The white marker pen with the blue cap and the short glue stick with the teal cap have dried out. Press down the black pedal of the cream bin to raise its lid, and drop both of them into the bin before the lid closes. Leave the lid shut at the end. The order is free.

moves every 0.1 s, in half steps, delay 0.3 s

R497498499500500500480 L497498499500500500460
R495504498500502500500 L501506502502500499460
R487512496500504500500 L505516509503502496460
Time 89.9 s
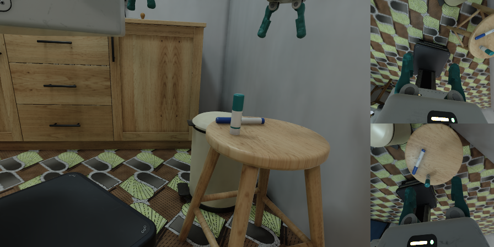C518 R555493392500600500579500438072e500398355 L467475435500600500579500438072e409385397

R471532488500508500500 L514538518506504495500
R454552481500514500500 L523562531509504491500
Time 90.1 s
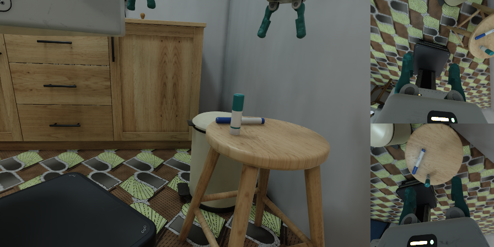C518 R554493392500600500578500438072e500398355 L467476435500600500579500438072e410385397

R443570475500518500500 L531582543513506486460
R435580473500522500500 L537592551514506484463
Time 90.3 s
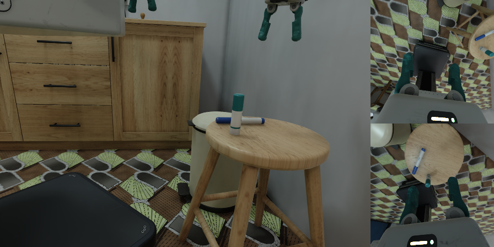C518 R552496391500600500577500436052e499398355 L469479436501600502578500437062e412386398

R434580471500522500500 L540596552516508483500
R436574472500520500500 L542596555518508482500
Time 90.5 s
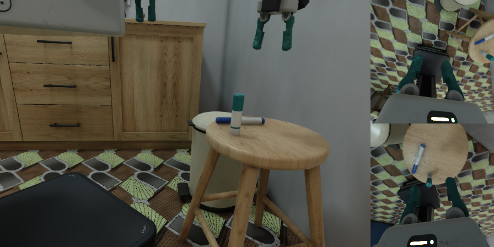C518 R545505388500600500572500430052e499398355 L473489442506600507576499435018e417389402

R448560477500516500500 L540596556518508482500
R463540485500512500500 L542596555518508482500
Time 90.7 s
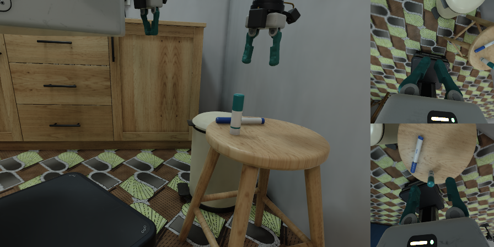C518 R540511386500600500567500426052e499399357 L476497446510599510575499434000e423393406

R480520492 L541596553516508483500
R491506496 L540598552516508483500
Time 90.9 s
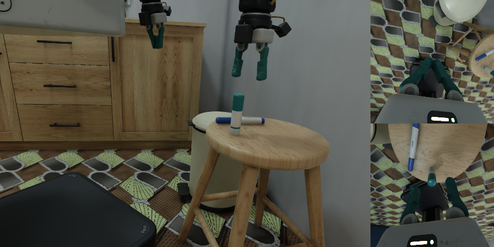C518 R534519383500600500562500421052e500400359 L481509453518597516573498431000e428398411

L537600551518508482500
L534602545519508484500
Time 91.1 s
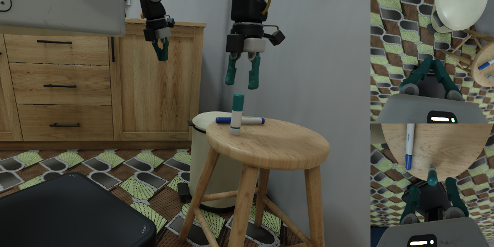C518 R532521383500600500561500420052e500401360 L485519458523595520571498429000e434405416

L533604542519508484500
L530604536516508483500
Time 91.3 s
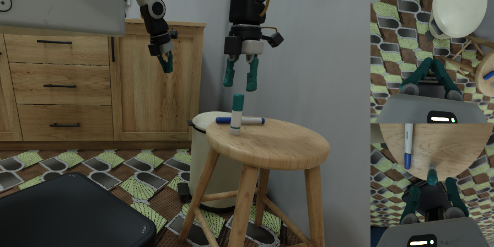C518 R532521383500600500561500420052e500401359 L489529463529593525569498427000e438414421

L525602532516508483500
L519598524514506484500
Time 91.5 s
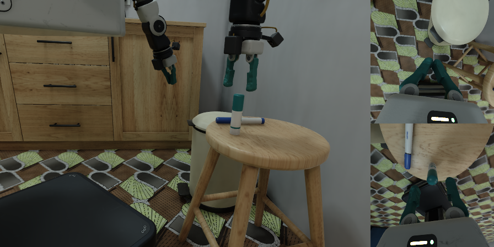C518 R532521383500600500561500420052e500401359 L492540467534589529566499425000e443424424

L513580516513506486500
L507554510509504491500
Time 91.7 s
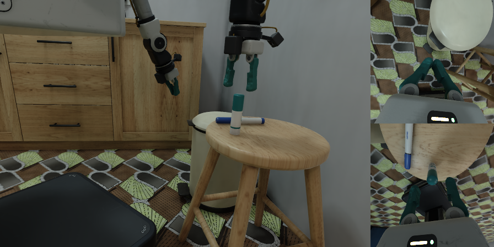C518 R532521383500600500561500420052e500401359 L494548469538587531565499424000e445435427

L505528504506502495500
L501510502
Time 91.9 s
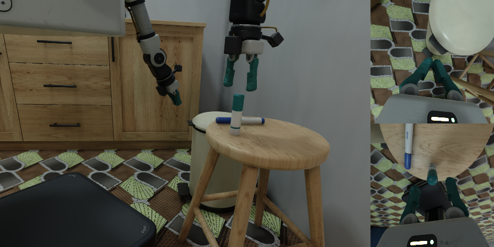C518 R532521383500600500561500420052e500401359 L496557471542584534563499423000e446444428

hold
hold
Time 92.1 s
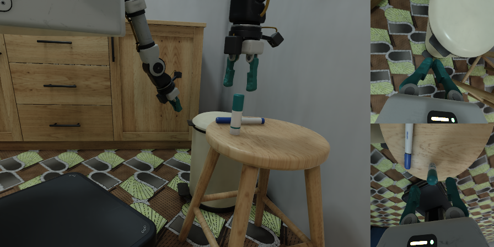C518 R532521383500600500561500420052e500401359 L497560472544582536563500422000e446448429

hold
hold
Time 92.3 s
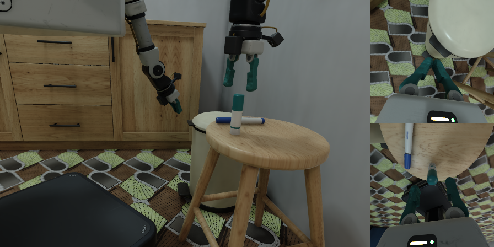C518 R532521383500600500561500421052e500401359 L497561472545582536563500422000e446449428

L500496500
hold
R497496499
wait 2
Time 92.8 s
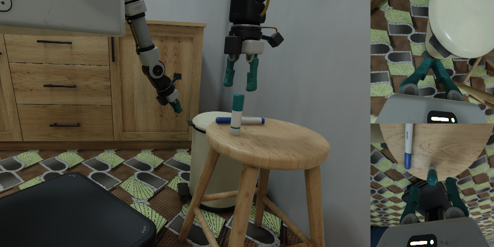C518 R532521383500600500561500420052e500401359 L497560472545582536563500422000e446448428

hold
R500508500
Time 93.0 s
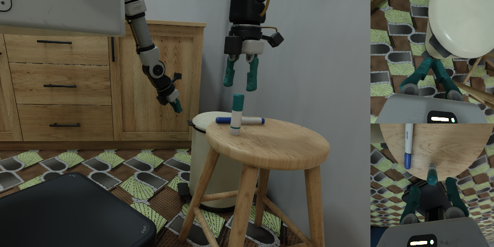C518 R532521383500600500561500420052e500401359 L497560472545582536563500422000e446448428

R500518500
R500534500
R499546498
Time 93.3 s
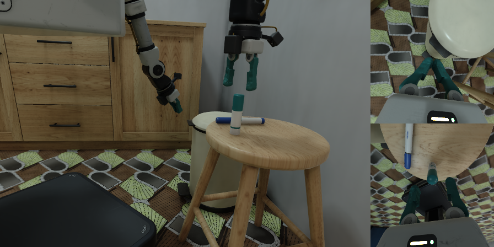C518 R532521383500600500561500421052e500401360 L497560472545582536563500422000e446448428

R500552500
R498550501
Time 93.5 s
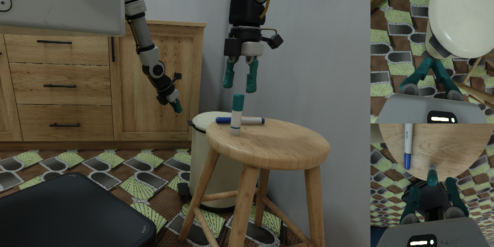C518 R532524383500600500561500420052e502403361 L497560472545582536563500422000e446448428

R497538499
R497526499
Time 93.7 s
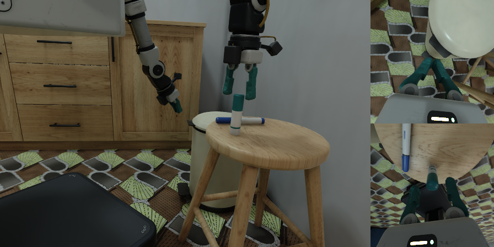C518 R532528383499600500561500420052e505407363 L497560472545582536563500422000e446448428

R499512498
hold
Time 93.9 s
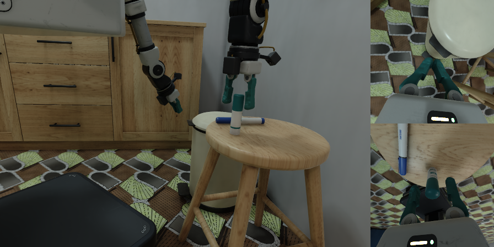C518 R532533383499600500561500420052e507410364 L497560472545582536563500422000e446448428

hold
R498498501502502499460
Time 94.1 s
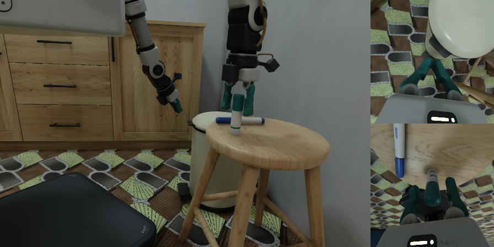C518 R532536383500600500561500420052e508412365 L497560472545582536563500422000e446448428

R498498501502502499460
R499498498500500500460
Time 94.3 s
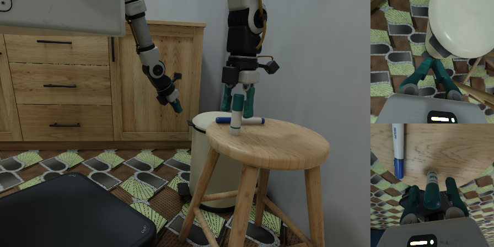C518 R532536383500600500561500420052e508412365 L497560472545582536563500422000e446448428

R499498498
hold
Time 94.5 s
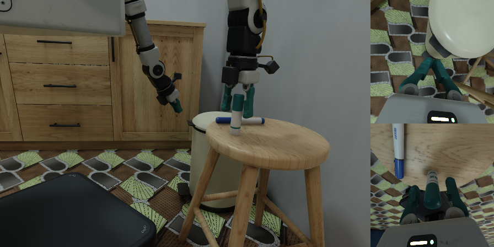C518 R532536383500600501560500420052e508412365 L497560472545582536563500422000e446448428

R498498501500500500462
hold
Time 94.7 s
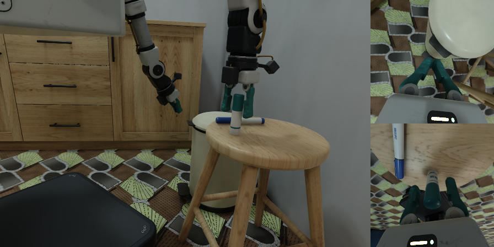C518 R532536383500600500560500420026e508412365 L497560472545582536563500422000e446448428

hold
hold
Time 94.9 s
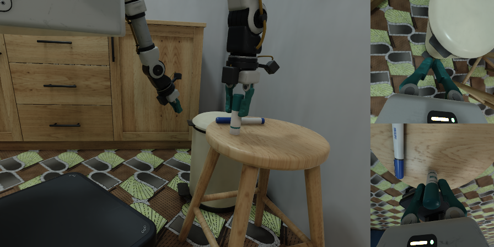C518 R532536383500600500560500420023e508412365 L497560472545582536563500422000e446448428

hold
hold
hold
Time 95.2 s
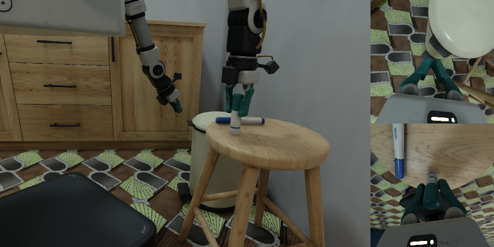C518 R532536383500600500560500420023e508412365 L497560472545582536563500422000e446448428

R500488504
R500476513501500497500
R500460531505496493500
R500450554511490490500
R502450580515484486500
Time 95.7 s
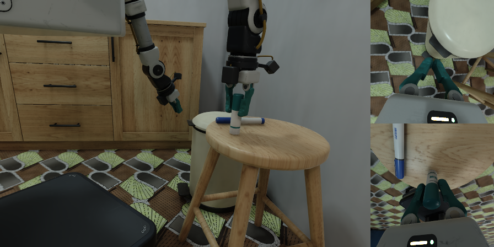C518 R533534384500600500560500420023e506410365 L497560472545582536563500422000e446448428

R503458597519482484500
R503470608520480481500
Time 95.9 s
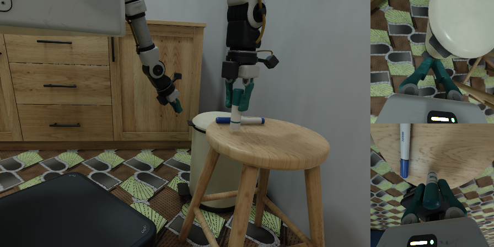C518 R533531387502600502562500421023e503407365 L497560472545582536563500422000e446448428

R503480611520480481500
R504492613520480481500
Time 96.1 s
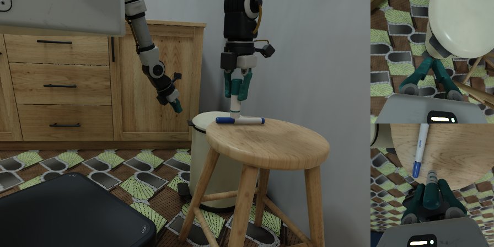C518 R533526395507599508566501425023e500406366 L497560472545582536563500422000e446448428

R503502611520482481500
R503510602520482483500
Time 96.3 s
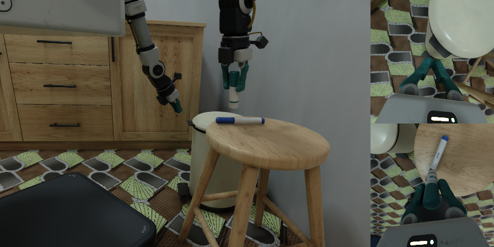C518 R534524406512598515571502430023e498406369 L497560472545582536563500422000e446448428

R502514589517484485500
R502514562512488489500
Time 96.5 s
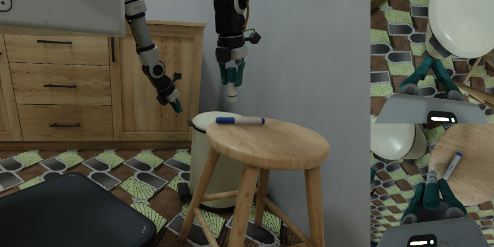C518 R534523418517596522576501435023e497409373 L497560472545582536563500422000e446448428

R499512538509492491500
R500506518
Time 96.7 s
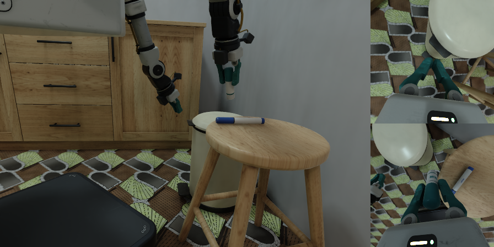C518 R534524428521593529580501440023e496413377 L497560472545582536563500422000e446448428

hold
hold
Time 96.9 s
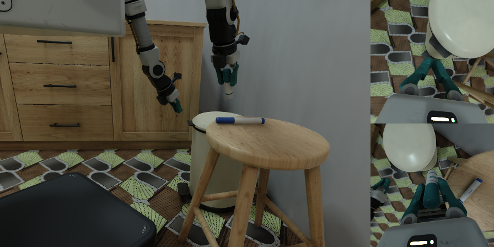C518 R535526434523591533582500443023e496415379 L497560472545582536563500422000e446448428

hold
hold
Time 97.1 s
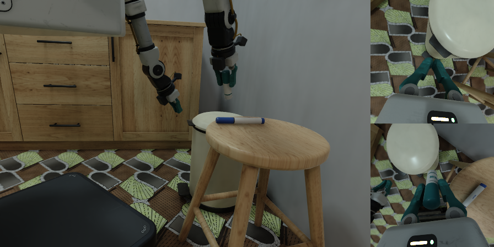C518 R535527435524591535583500444023e496416379 L497560472545582536563500422000e446448428

hold
R501498497
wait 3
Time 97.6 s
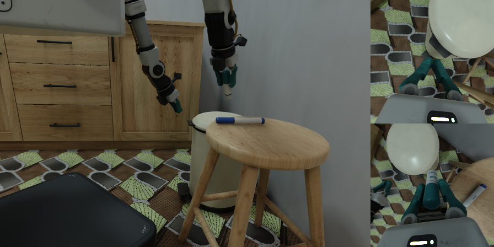C518 R535527435524591535583500444023e496416379 L497560472545582536563500422000e446448428

hold
L497500499
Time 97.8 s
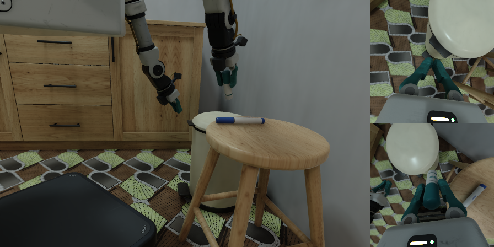C518 R535527435524591535583500444023e496416379 L497560472545582536563500422000e446448428

R500496500e501504497 L497504499e498508501
Re500504496 L500508500e498512501
Re497506495 L500510500e498514501
Re497506495 L500512500e500516500
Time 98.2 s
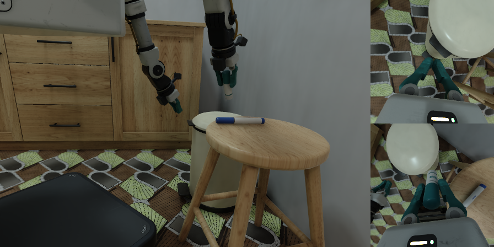C518 R535527435524591535583500444023e496416379 L496561472545582536563500422000e446449428

Re496508493 L499516498e500520500
Re495508491 L499520498e500524500
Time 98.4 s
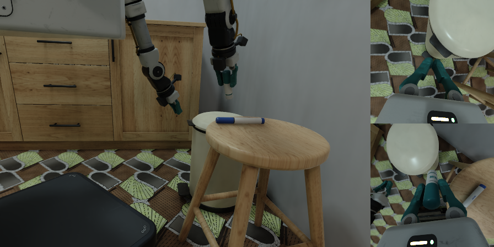C518 R535527435524591535583500444023e496416378 L497562472545582536563500422000e446450428

Re494510492 L499524498e498528501
Re493512490 L498526501e498530501
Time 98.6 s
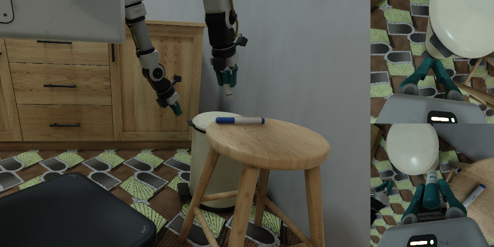C518 R535527435524591535583500443023e496417378 L497564472545582536563500422000e446452428

Re492512488 L498528501e498534501
Re491514487 L500530500e500536500
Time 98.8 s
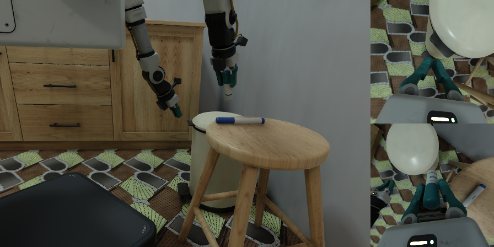C518 R535527435524591535583500444023e495418377 L497567472545582536563500422000e446454428

Re491516487 L499534498e500538500
Re490518485 L499536498e500540500
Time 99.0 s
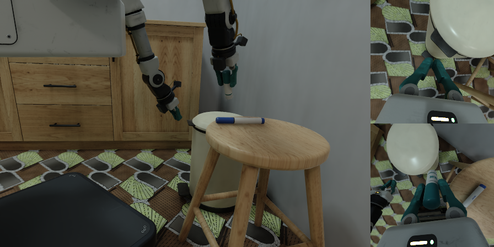C518 R535527435524591535583500444023e494419375 L496570472545582536563500422000e446457428

Re490520485 L499538498e498542501
Re489522483 L500540500e498546501
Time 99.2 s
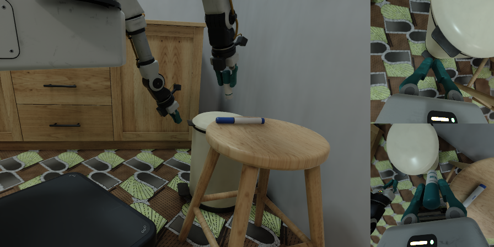C518 R535527435524591535583500444023e493420374 L496574472545582536563500422000e446461428

Re488522481 L500544500e500548500
Re488524481 L500544500e500548500
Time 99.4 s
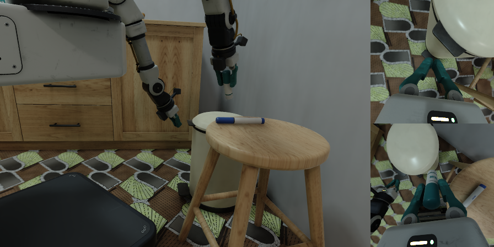C518 R535527435524591535583500444023e492422372 L497578472545582536563500422000e446465428

Re486526482 L499544498e500548500
Re486528482 L499546498e500550500
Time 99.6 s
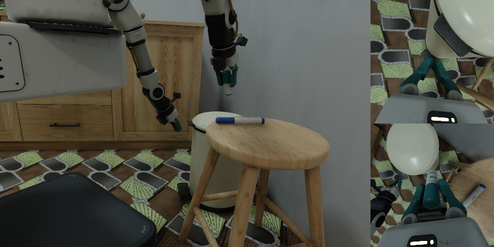C518 R535527435524591535583500444023e491424371 L497583472545582536563500422000e446470428

Re486528482 L498548501e500552500
R500496500e488528481 L498548501e498552501
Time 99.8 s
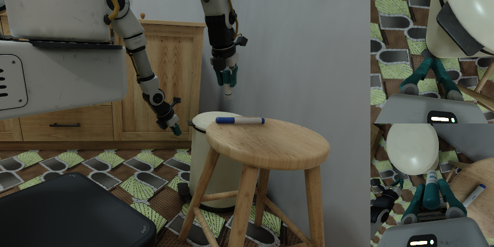C518 R535527435524591535583500444023e490427369 L497586472545582536563500422000e446474428

Re489528483 L500548500e498552501
Re489530483 L500548500e500552500
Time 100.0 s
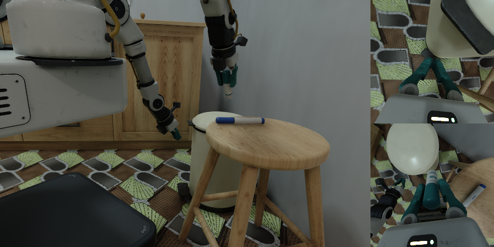C518 R535527435524591535583500444023e488429367 L496591472545582536563500422000e446479428

Re489532483 L500548500e500552500
Re489534483 L499548498e500552500
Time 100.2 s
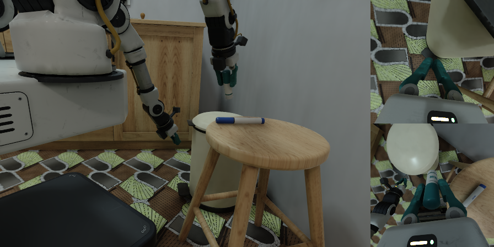C518 R535526435524591535583500444023e487432365 L496596472545582536563500422000e446484429

Re490534485 L499546498e498550501
Re490534485 L499544498e500548500
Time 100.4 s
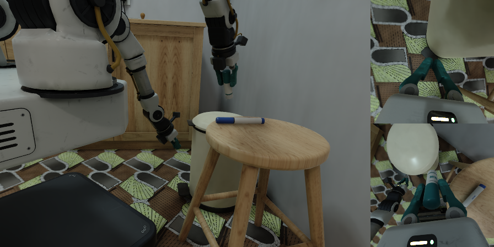C518 R535526435524591535583500444023e486435363 L497603472545582536563500422000e446490428

Re491534487 L500544500e500548500
Re491534487 L500544500e500548500
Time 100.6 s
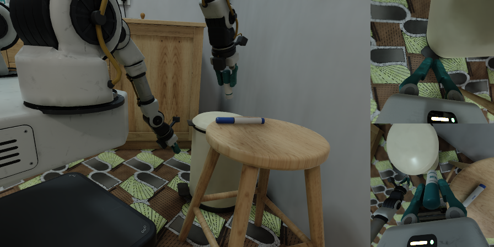C518 R535526435524591535583500444023e485438361 L497607472545582536563500422000e446494428

Re492534488 L500540500e498544501
Re492536488 L497540499e498544501
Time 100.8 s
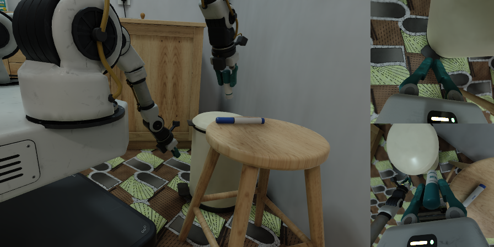C518 R535526435524591535583500444023e483442360 L497612472545582536563500422000e446499428

Re492538488 L499540498e500544500
Re492538488 L500540500e500544500
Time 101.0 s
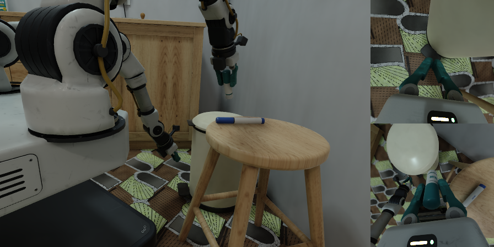C518 R535526435524591535583500444023e482445358 L497615472545582536563500422000e446504428

R499500498e493538490 L500536500e500542500
Re493538490 L500534500e500538500
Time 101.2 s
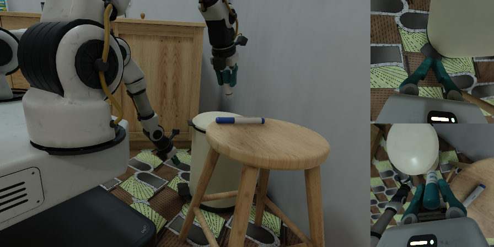C518 R535526435524591535583500444023e482449357 L496620472545582536563500422000e446508428

Re494538492 L500532500e500536500
Re496534493 L500530500e500534500
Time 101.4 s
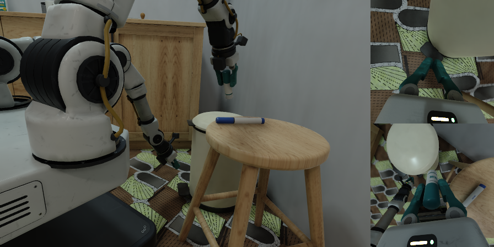C518 R535527435524591535583500444023e481452356 L496625472545582536563500422000e446512428

Re497528495 L500528500e498530501
Re498524496 L500526500e498528501
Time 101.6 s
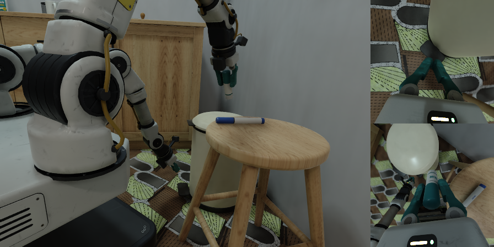C518 R535527435524591535583500444023e480456355 L497628472545582536563500422000e446515428

Re499522498 L500522500e500526500
Re499520498 L500518500e500522500
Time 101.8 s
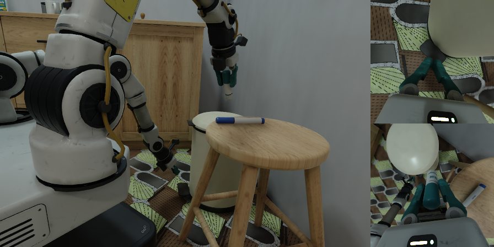C518 R535527435524591535583500443023e479459354 L497630472545582536563500422000e446518428

L499514498e502518499
Re500514500 L499512498e500516500
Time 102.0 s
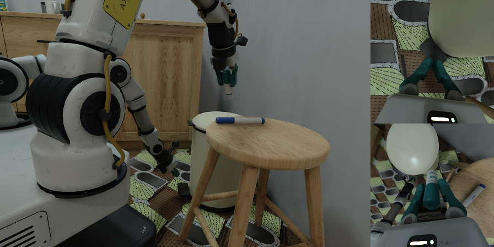C518 R535527435524591535583500444023e479461354 L497633472545582536563500422000e446521428

L500510500e498512501
Le498508501
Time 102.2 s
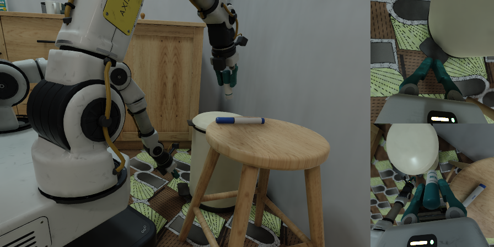C518 R535527435524591535583500444023e479462353 L497634472545582536563500422000e446522428

hold
hold
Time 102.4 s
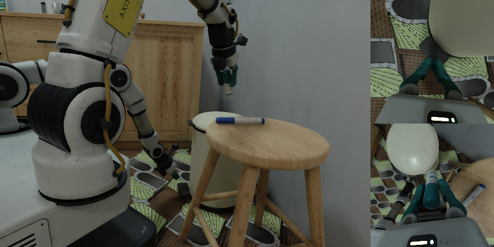C518 R535527435524591535583500444023e479464353 L497636472545582536563500422000e446524428

L505510502
L513520504
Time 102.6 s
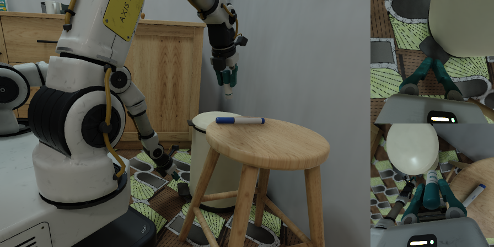C518 R535527435524591535583500444023e479464353 L497636472545582536563500422000e446524428

L523536511
L529546512
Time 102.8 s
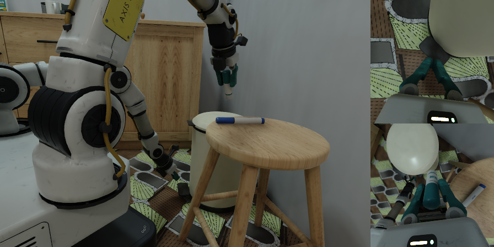C518 R535527435524591535583500444023e479464353 L497637472545582536563500422000e446525428

L522550509
L513544503
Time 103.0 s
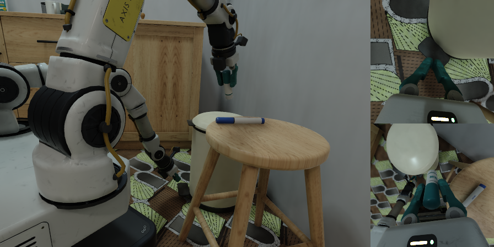C518 R535527435524591535583500444023e479464353 L500641474545582536563500422000e446529428

L504536500
L502528499
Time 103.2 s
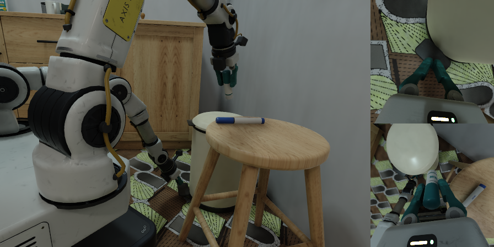C518 R535527435524591535583500444023e479464353 L502645474544582536563500422000e446537428

L500524500
L500532500
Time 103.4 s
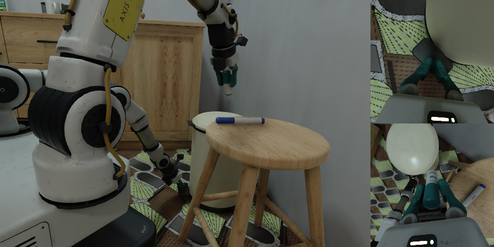C518 R535527435524591535583500444023e479464353 L502649474544582536563500422000e445542427

L500536500
L500536500
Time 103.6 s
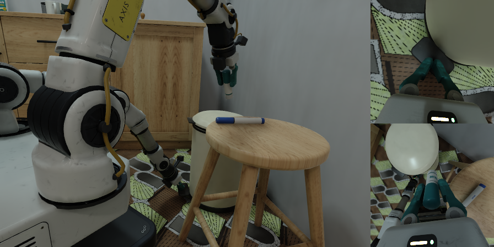C518 R535526435524591535583500444023e479464353 L502650474545582536563500422000e445543427

R498500501 L500534500
L498530501
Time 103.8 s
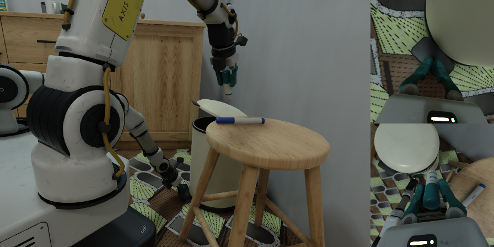C518 R535527435524591535583500444023e479464353 L502653474545582536563500422000e444547426

L497520499
hold
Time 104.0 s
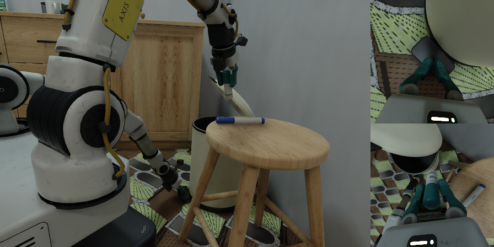C518 R535527435524591535583500444023e479464353 L502655474545582536563500422000e443550426

R500498500
L497512499
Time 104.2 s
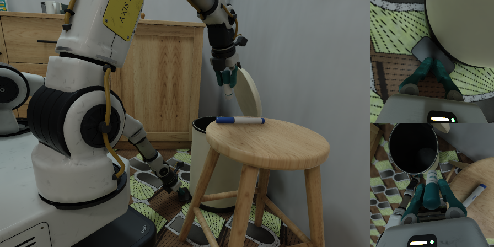C518 R535527435524591535583500444023e479464353 L503656475545582536563500422000e442552425

hold
hold
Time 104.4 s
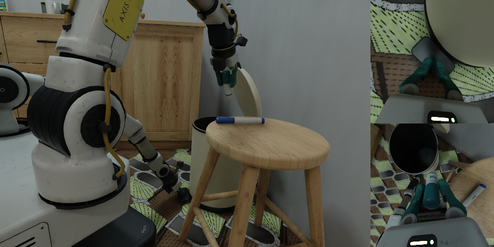C518 R535527435524591535583500444023e479464353 L503656475545582536563500422000e442552425

hold
R499506507502500499500
R500516518504498498500
R499534538507496496500
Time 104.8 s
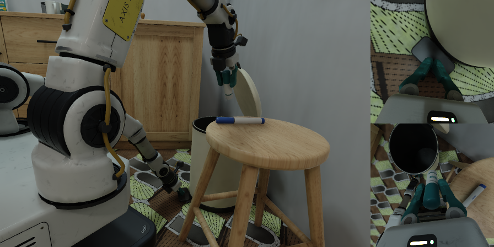C518 R535527435524591535583500444023e479464353 L503656475545582536563500422000e442552425

R501550555511496495500
R501564569513494491500
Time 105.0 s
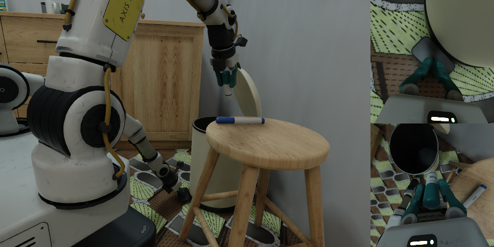C518 R535529437524590536583500444023e480464354 L503656475545582536563500422000e442552425

R501570576515494490500
R501574580516494492500
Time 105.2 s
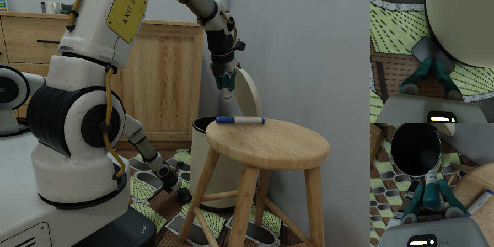C518 R535535443525588540584500445023e481466358 L503656475545582536563500422000e442552426

R502574582516494492500
R502576582518492491500
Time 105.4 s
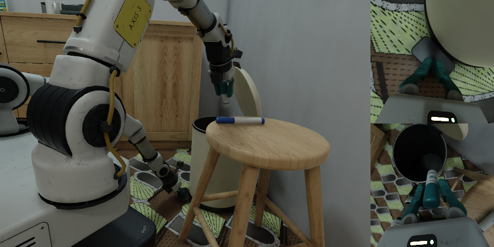C518 R535540449527586543585500447023e483470363 L503656475545582536563500422000e442552426

R501574580517492489500
R501568573515494490500
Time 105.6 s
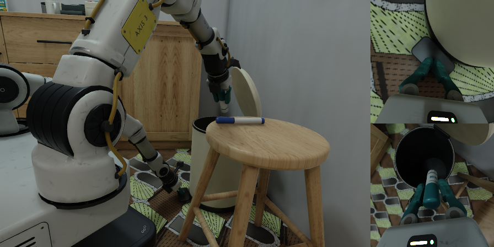C518 R536548457528583548586501449023e486475369 L503656475545582536563500422000e442552426

R501558564513494491500
R499542547511496495500
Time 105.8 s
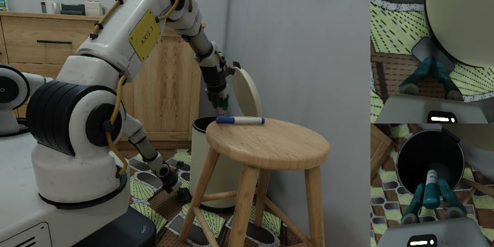C518 R536557467529579554588500452023e488481375 L503656475545582536563500422000e442552426

R499528530507498496500
R500512513
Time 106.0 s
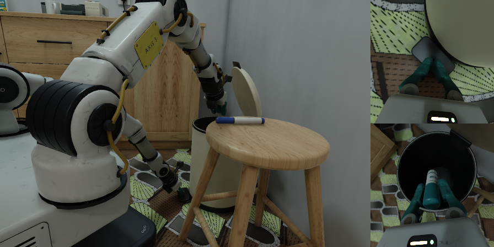C518 R536563473530576558588500453023e489487380 L503656475545582536563500422000e442552426

hold
hold
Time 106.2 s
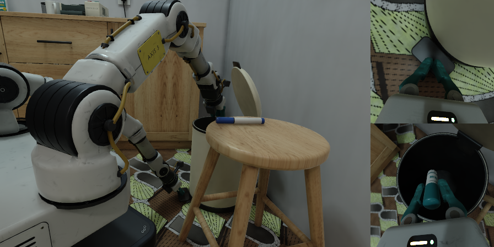C518 R536565475531575559589500454023e489490382 L503656475545582536563500422000e442552426

hold
hold
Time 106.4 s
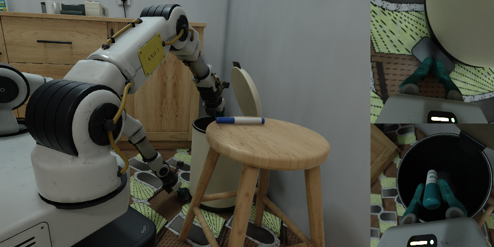C518 R536565476531574559589500454023e489491383 L503656475545582536563500422000e442552425

hold
R501500502
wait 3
R500498500500500500523
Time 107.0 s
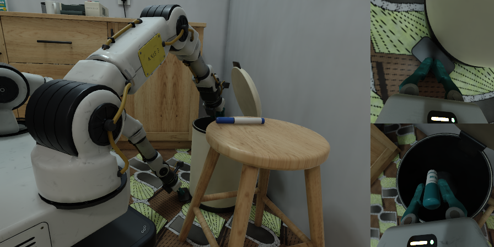C518 R536566476531574559589500454023e489491383 L503656475545582536563500422000e442552426

hold
hold
hold
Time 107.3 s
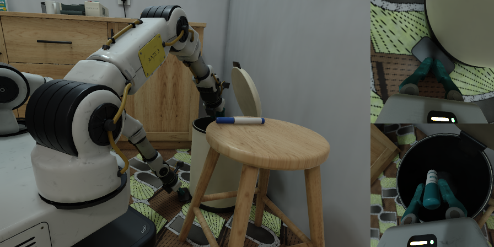C518 R536565476531574559589500454023e489491383 L503656475545582536563500422000e442552426

hold
hold
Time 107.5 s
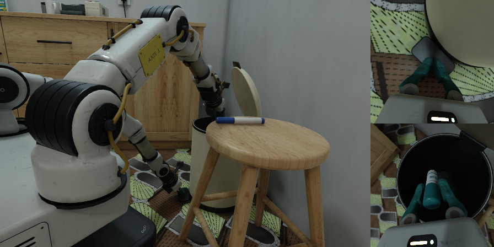C518 R536565476531574559589500454046e489491383 L503656475545582536563500422000e442552426

R499498498
R500492491500504500500
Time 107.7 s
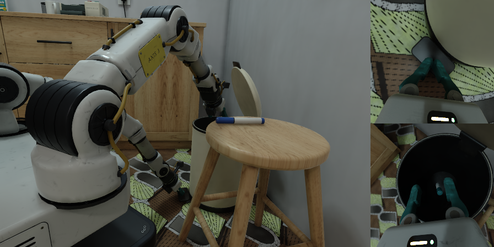C518 R536565476531574559589500454046e489491383 L503656475545582536563500422000e442552426

R500484478499508503500
R502470456496518506500
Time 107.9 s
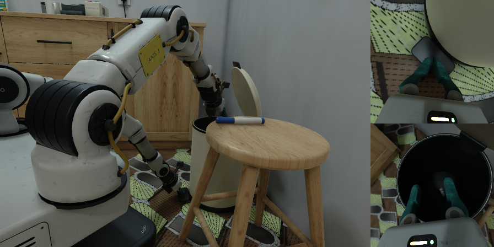C518 R536565476531574559589500454046e489491383 L503656475545582536563500422000e442552426

R503456436493528508500
R503448418492534511500
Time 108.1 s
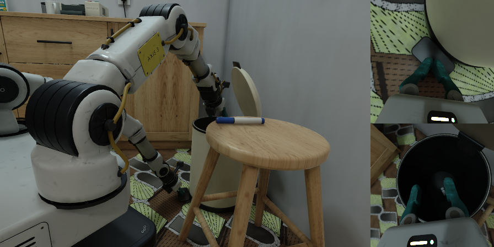C518 R536564474532575558587501451046e488489382 L503656475545582536563500422000e442552425

R503446409492538511500
R505448403490538512500
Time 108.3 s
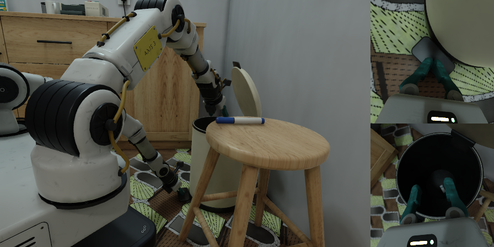C518 R536559466536577553581502441046e485484380 L503656475545582536563500422000e442552425

R506448401490540512500
R505452399490540512500
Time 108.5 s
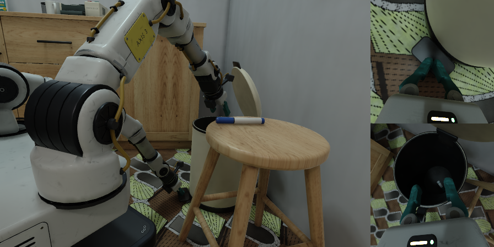C518 R536555459538579548575504434046e480478375 L503656475545582536563500422000e442552425

R504452397490540512500
R503456395490540512500
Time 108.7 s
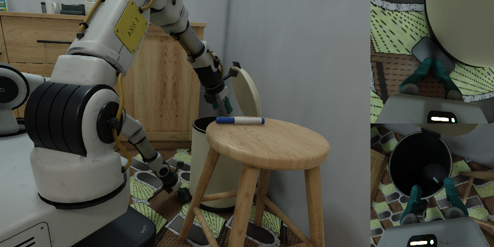C518 R537550450541582541566505425046e476473371 L503656475545582536563500422000e442552425

R503458395490540512500
R503462395490540512500
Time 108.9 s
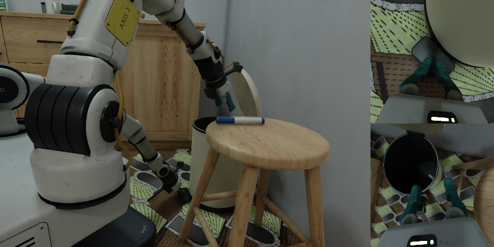C518 R537544437543585531552505415046e473468365 L503656475545582536563500422000e442552425

R505466394490540512500
R505474399490538512500
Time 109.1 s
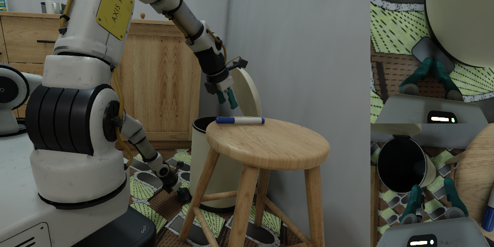C518 R537541429543587525543505410046e471465359 L503656475545582536563500422000e442552425

R502482407490534512500
R500494430493526508500
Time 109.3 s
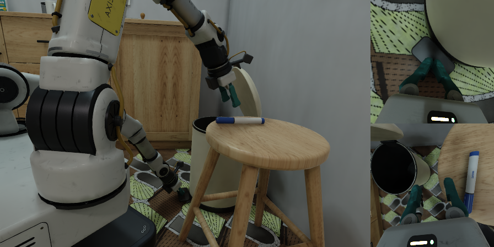C518 R538536416542589515527504404046e470462353 L503656475545582536563500422000e442552425

R501502454494516505500
R500504478496508502500
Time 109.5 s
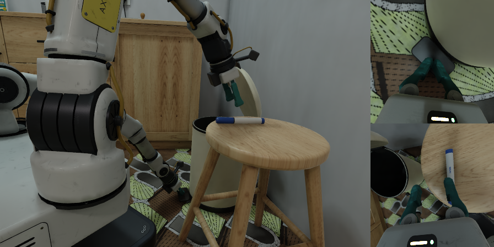C518 R538535408540591509517502401046e469461348 L503656475545582536563500422000e442552425

R500500491
hold
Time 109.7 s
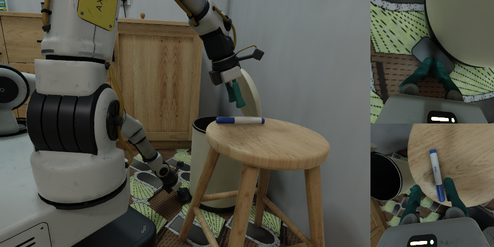C518 R538535404539592506513501401046e469460346 L503656475545582536563500422000e442552425

hold
hold
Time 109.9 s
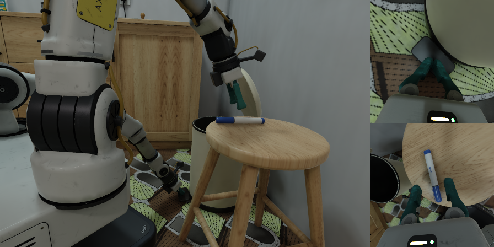C518 R538536403539592505512501401046e469460345 L503656475545582536563500422000e442552425

R503510501
R505524502
R510542502
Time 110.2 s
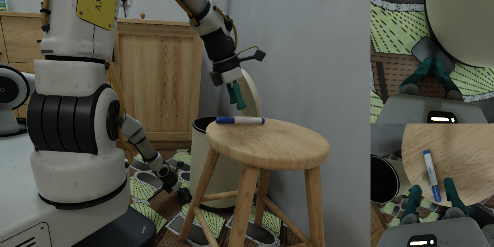C518 R538536403539592505512501401046e469460345 L503656475545582536563500422000e442552425

R513552503
R510546502
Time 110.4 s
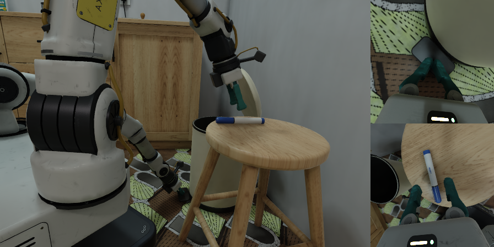C518 R539539403539592505512500401046e470460347 L503656475545582536563500422000e442552425

R507534501
R503516501
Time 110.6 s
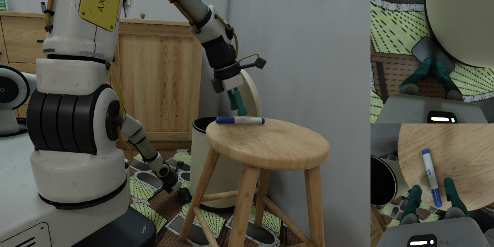C518 R540544404539592505512500401046e470461350 L503656475545582536563500422000e442552425

hold
R500500500
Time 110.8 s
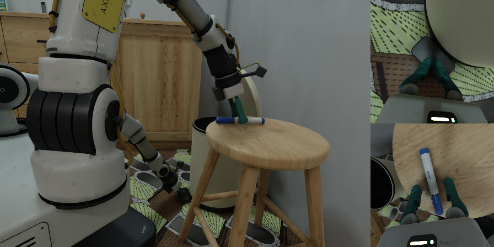C518 R541547404539592505512500401046e471462353 L503656475545582536563500422000e442552425

R500500500500500500460
R500500500500500500460
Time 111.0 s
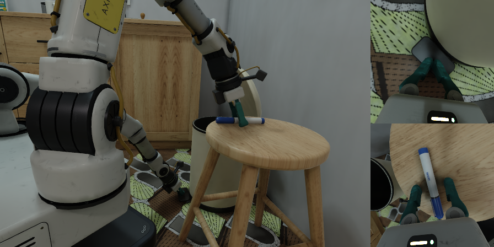C518 R541547404539592505512500401046e471462353 L503656475545582536563500422000e442552425

R500500500500500500460
R500500500500500500460
R500500500500500500478
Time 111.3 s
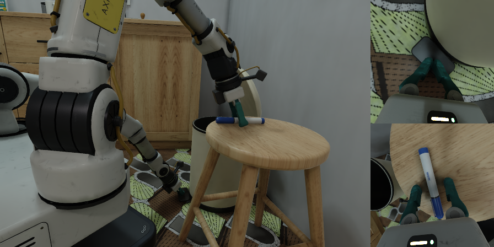C518 R541547404539592505512500401035e471462353 L503656475545582536563500422000e442552425

hold
hold
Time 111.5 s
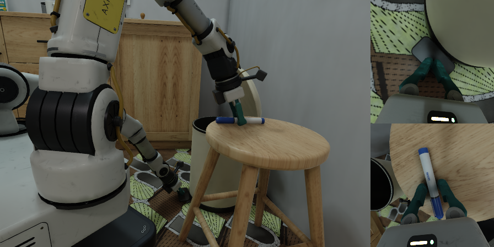C518 R541547404539592505512500401015e471463353 L503656475545582536563500422000e442552425

hold
R499488507
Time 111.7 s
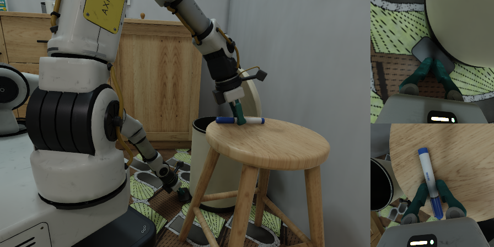C518 R541547404539592505512500401015e471462353 L503656475545582536563500422000e442552425

R499474516
R499460538504492498500
R498456562509486495500
R496470589512478494500
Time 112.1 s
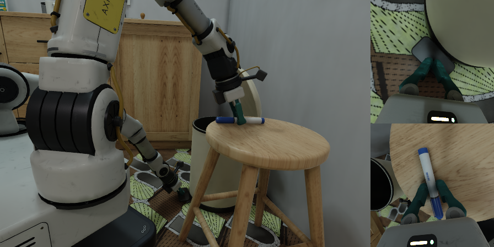C518 R541546404539592505512500401015e471462353 L503656475545582536563500422000e442552425

R497492609515474495500
R497518618515472495500
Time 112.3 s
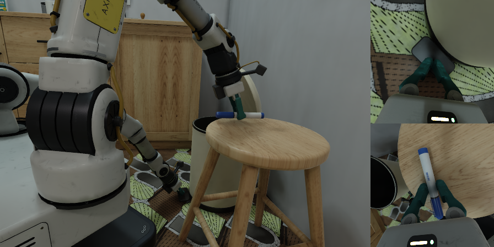C518 R541541411540591509516502401015e471463354 L503656475545582536563500422000e442552425

R498536615517472494500
R496548612519472493500
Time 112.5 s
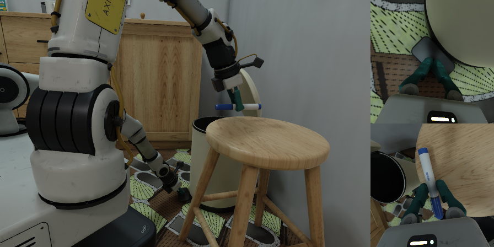C518 R540540421540590516524506403015e471464358 L503656475545582536563500422000e442552426

R495554608519472493500
R496560607519472493500
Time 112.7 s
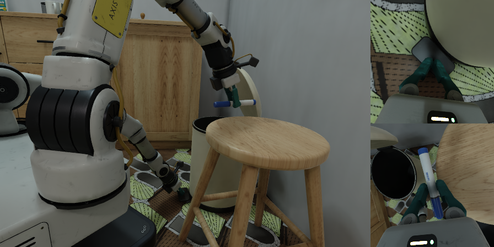C518 R540542430540589522531509405015e473468364 L503656475545582536563500422000e442552426

R497562605518472491500
R496566603519472493500
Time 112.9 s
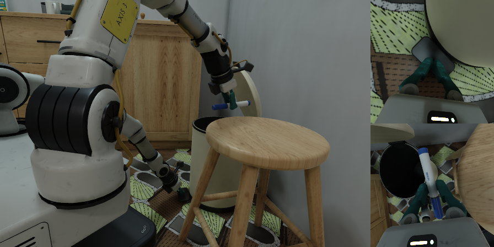C518 R540548444539586533542515411015e476472370 L503656475545582536563500422000e442552426

R496566598517474494500
R495562592517474494500
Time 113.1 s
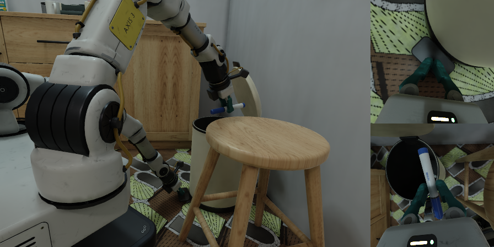C518 R540553452538584539549518414015e479477375 L503656475545582536563500422000e442552426

R495554583515476495500
R499540564512482496500
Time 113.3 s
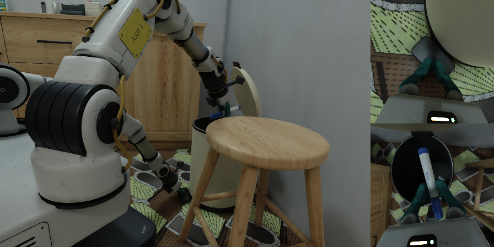C518 R539561464536580549559521422015e483484380 L503656475545582536563500422000e442552426

R500524540507490496500
R498512519505494497500
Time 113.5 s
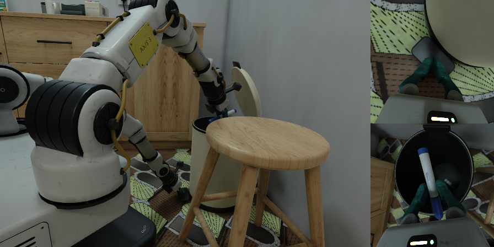C518 R539566471533577554564523427015e487491384 L503656475545582536563500422000e442552426

R499504507
hold
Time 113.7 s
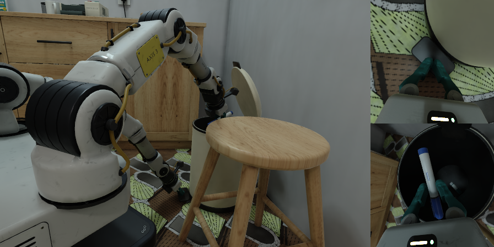C518 R539570478531575558568525432015e489496386 L503656475545582536563500422000e442552426

hold
hold
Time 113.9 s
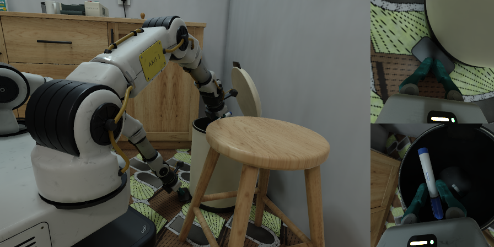C518 R539570478531574560569525433015e490496386 L503656475545582536563500422000e442552425

R499500498500500500531
hold
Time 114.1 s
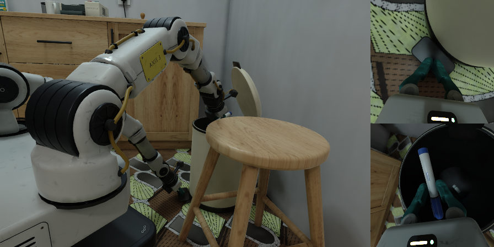C518 R539570478531574560569525433015e490496386 L503656475545582536563500422000e442552425

hold
hold
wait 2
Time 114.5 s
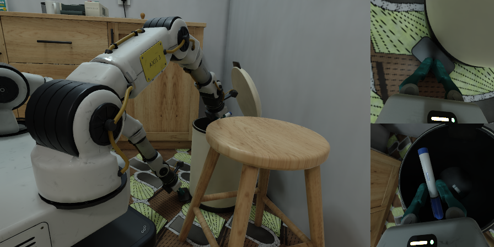C518 R539570478531574560569525433022e490496386 L503656475545582536563500422000e442552425

hold
hold
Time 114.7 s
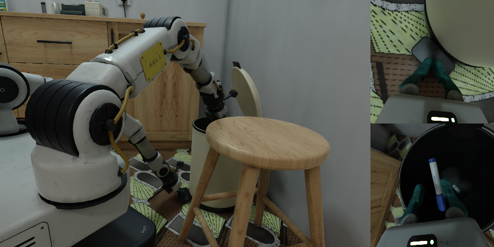C518 R539570478531574560569525433046e490496386 L503656475545582536563500422000e442552426

R496496497500500500526
R492490493
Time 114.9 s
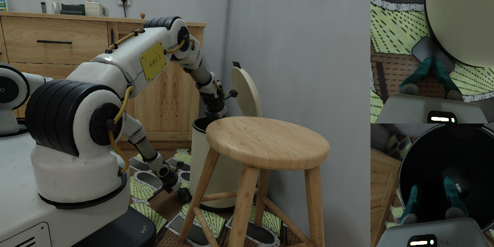C518 R539570478531574560569525433046e490496386 L503656475545582536563500422000e442552426

R482476482
R471460470
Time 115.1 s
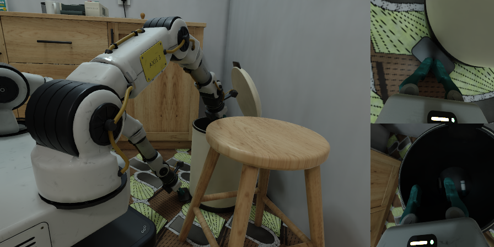C518 R538570478531574560569525433046e490496386 L503656475545582536563500422000e442552426

R461446459
R453438452
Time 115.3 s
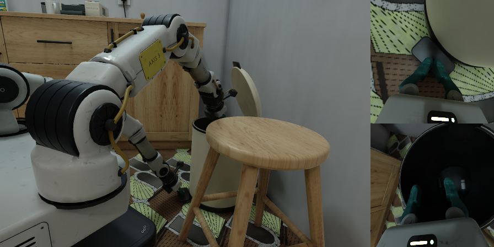C518 R537568477531574560569526433051e489493385 L503656475545582536563500422000e442552425

R448432446
R445430445
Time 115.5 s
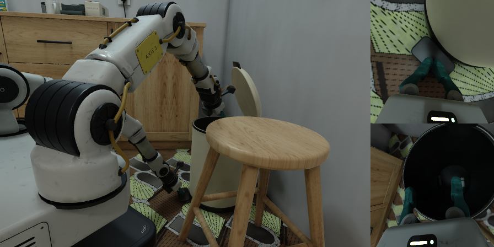C518 R532562472531574560570526433072e486486381 L503656475545582536563500422000e442552425

R447430444 L497504499
R445430445 L497494499
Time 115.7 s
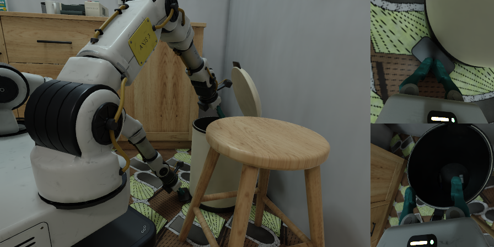C518 R528556467531573560570526433072e481479376 L503656475545582536563500422000e442552425

R448430446 L498478501
R453436452 L500460500
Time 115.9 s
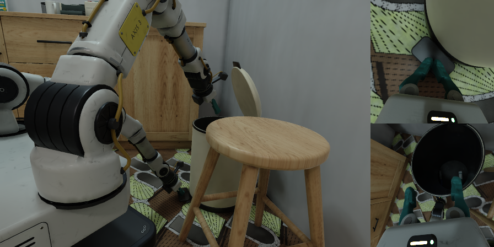C518 R522548461531574560570526433072e477472370 L503656475545582536563500422000e442552425

R462450461 L500448500
R476466474 L496446497
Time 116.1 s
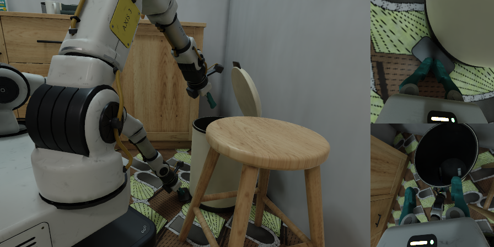C518 R518543457531574560570526433072e472467363 L502655475545582536563500422000e443550426

R486482485 L484440490500500500540
L463434476500500500540
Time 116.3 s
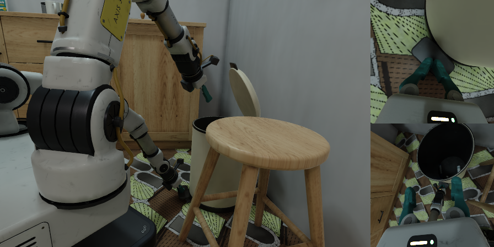C518 R514538453531574560570526433072e469464357 L502650475545582536563500422000e445543427

R496496497 L446430465500500500540
L439432459500500500540
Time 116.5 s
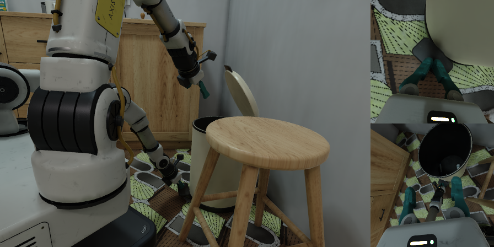C518 R512536451531574560569526433072e468463355 L500643473545582536563500422000e446536428

L449444465498500501540
L463462476498500501540
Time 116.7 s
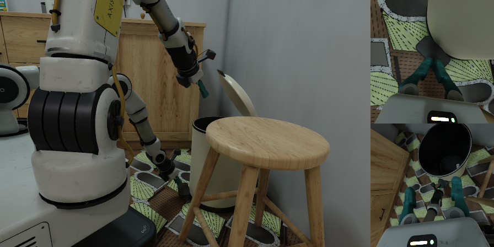C518 R512535451531574560569525433072e467463355 L496637470545582536563500422001e447525428

L479480486500500500531
L490492494
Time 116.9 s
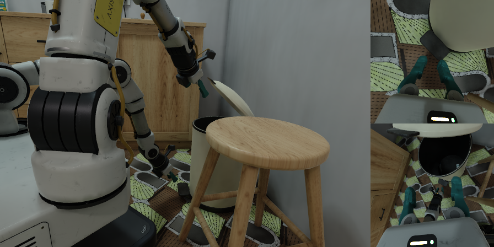C518 R512535451531574560569525433072e467463355 L490631467545582536563500422042e446516427

hold
hold
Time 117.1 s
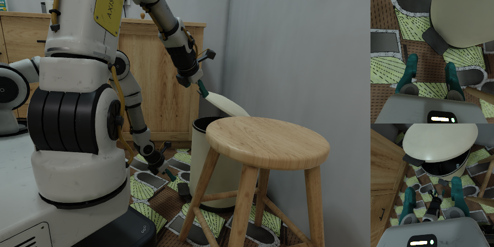C518 R512535451531574560569525433072e467463355 L488629465545582536563500422072e446513427

hold
hold
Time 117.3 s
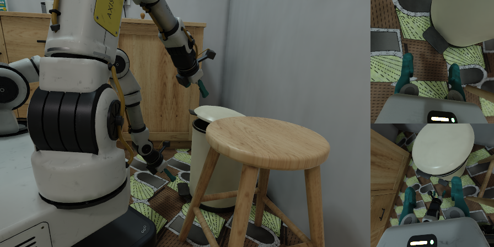C518 R512535451531574560569525433072e467463355 L488629465545582536563500422072e446513427

hold
hold
R497498499
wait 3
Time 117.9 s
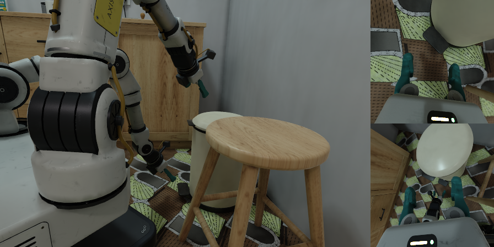C518 R512535451531574560569525433072e467463355 L488629465545582536563500422072e446513427

hold
hold
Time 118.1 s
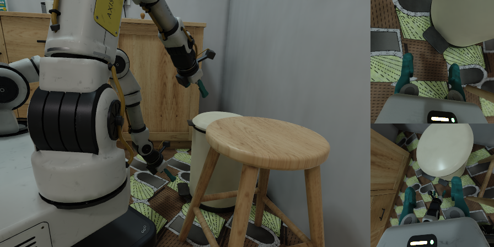C518 R511535451531574560569525433072e467463355 L488629465545582536563500422072e446513427

hold
hold
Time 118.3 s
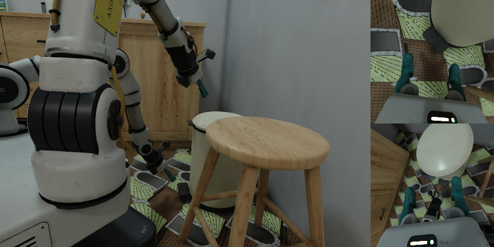C518 R512535451531574560569525433072e467463355 L488629465545582536563500422072e446513427

hold
hold
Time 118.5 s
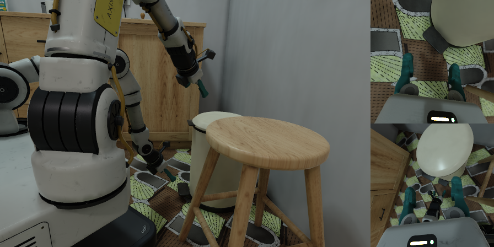C518 R512535451531574560569525433072e467463355 L488629465545582536563500422072e446513427

hold
hold
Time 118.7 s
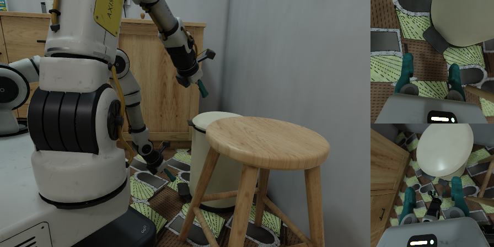C518 R512535451531574560569525433072e467463355 L488629465545582536563500422072e446513427

done
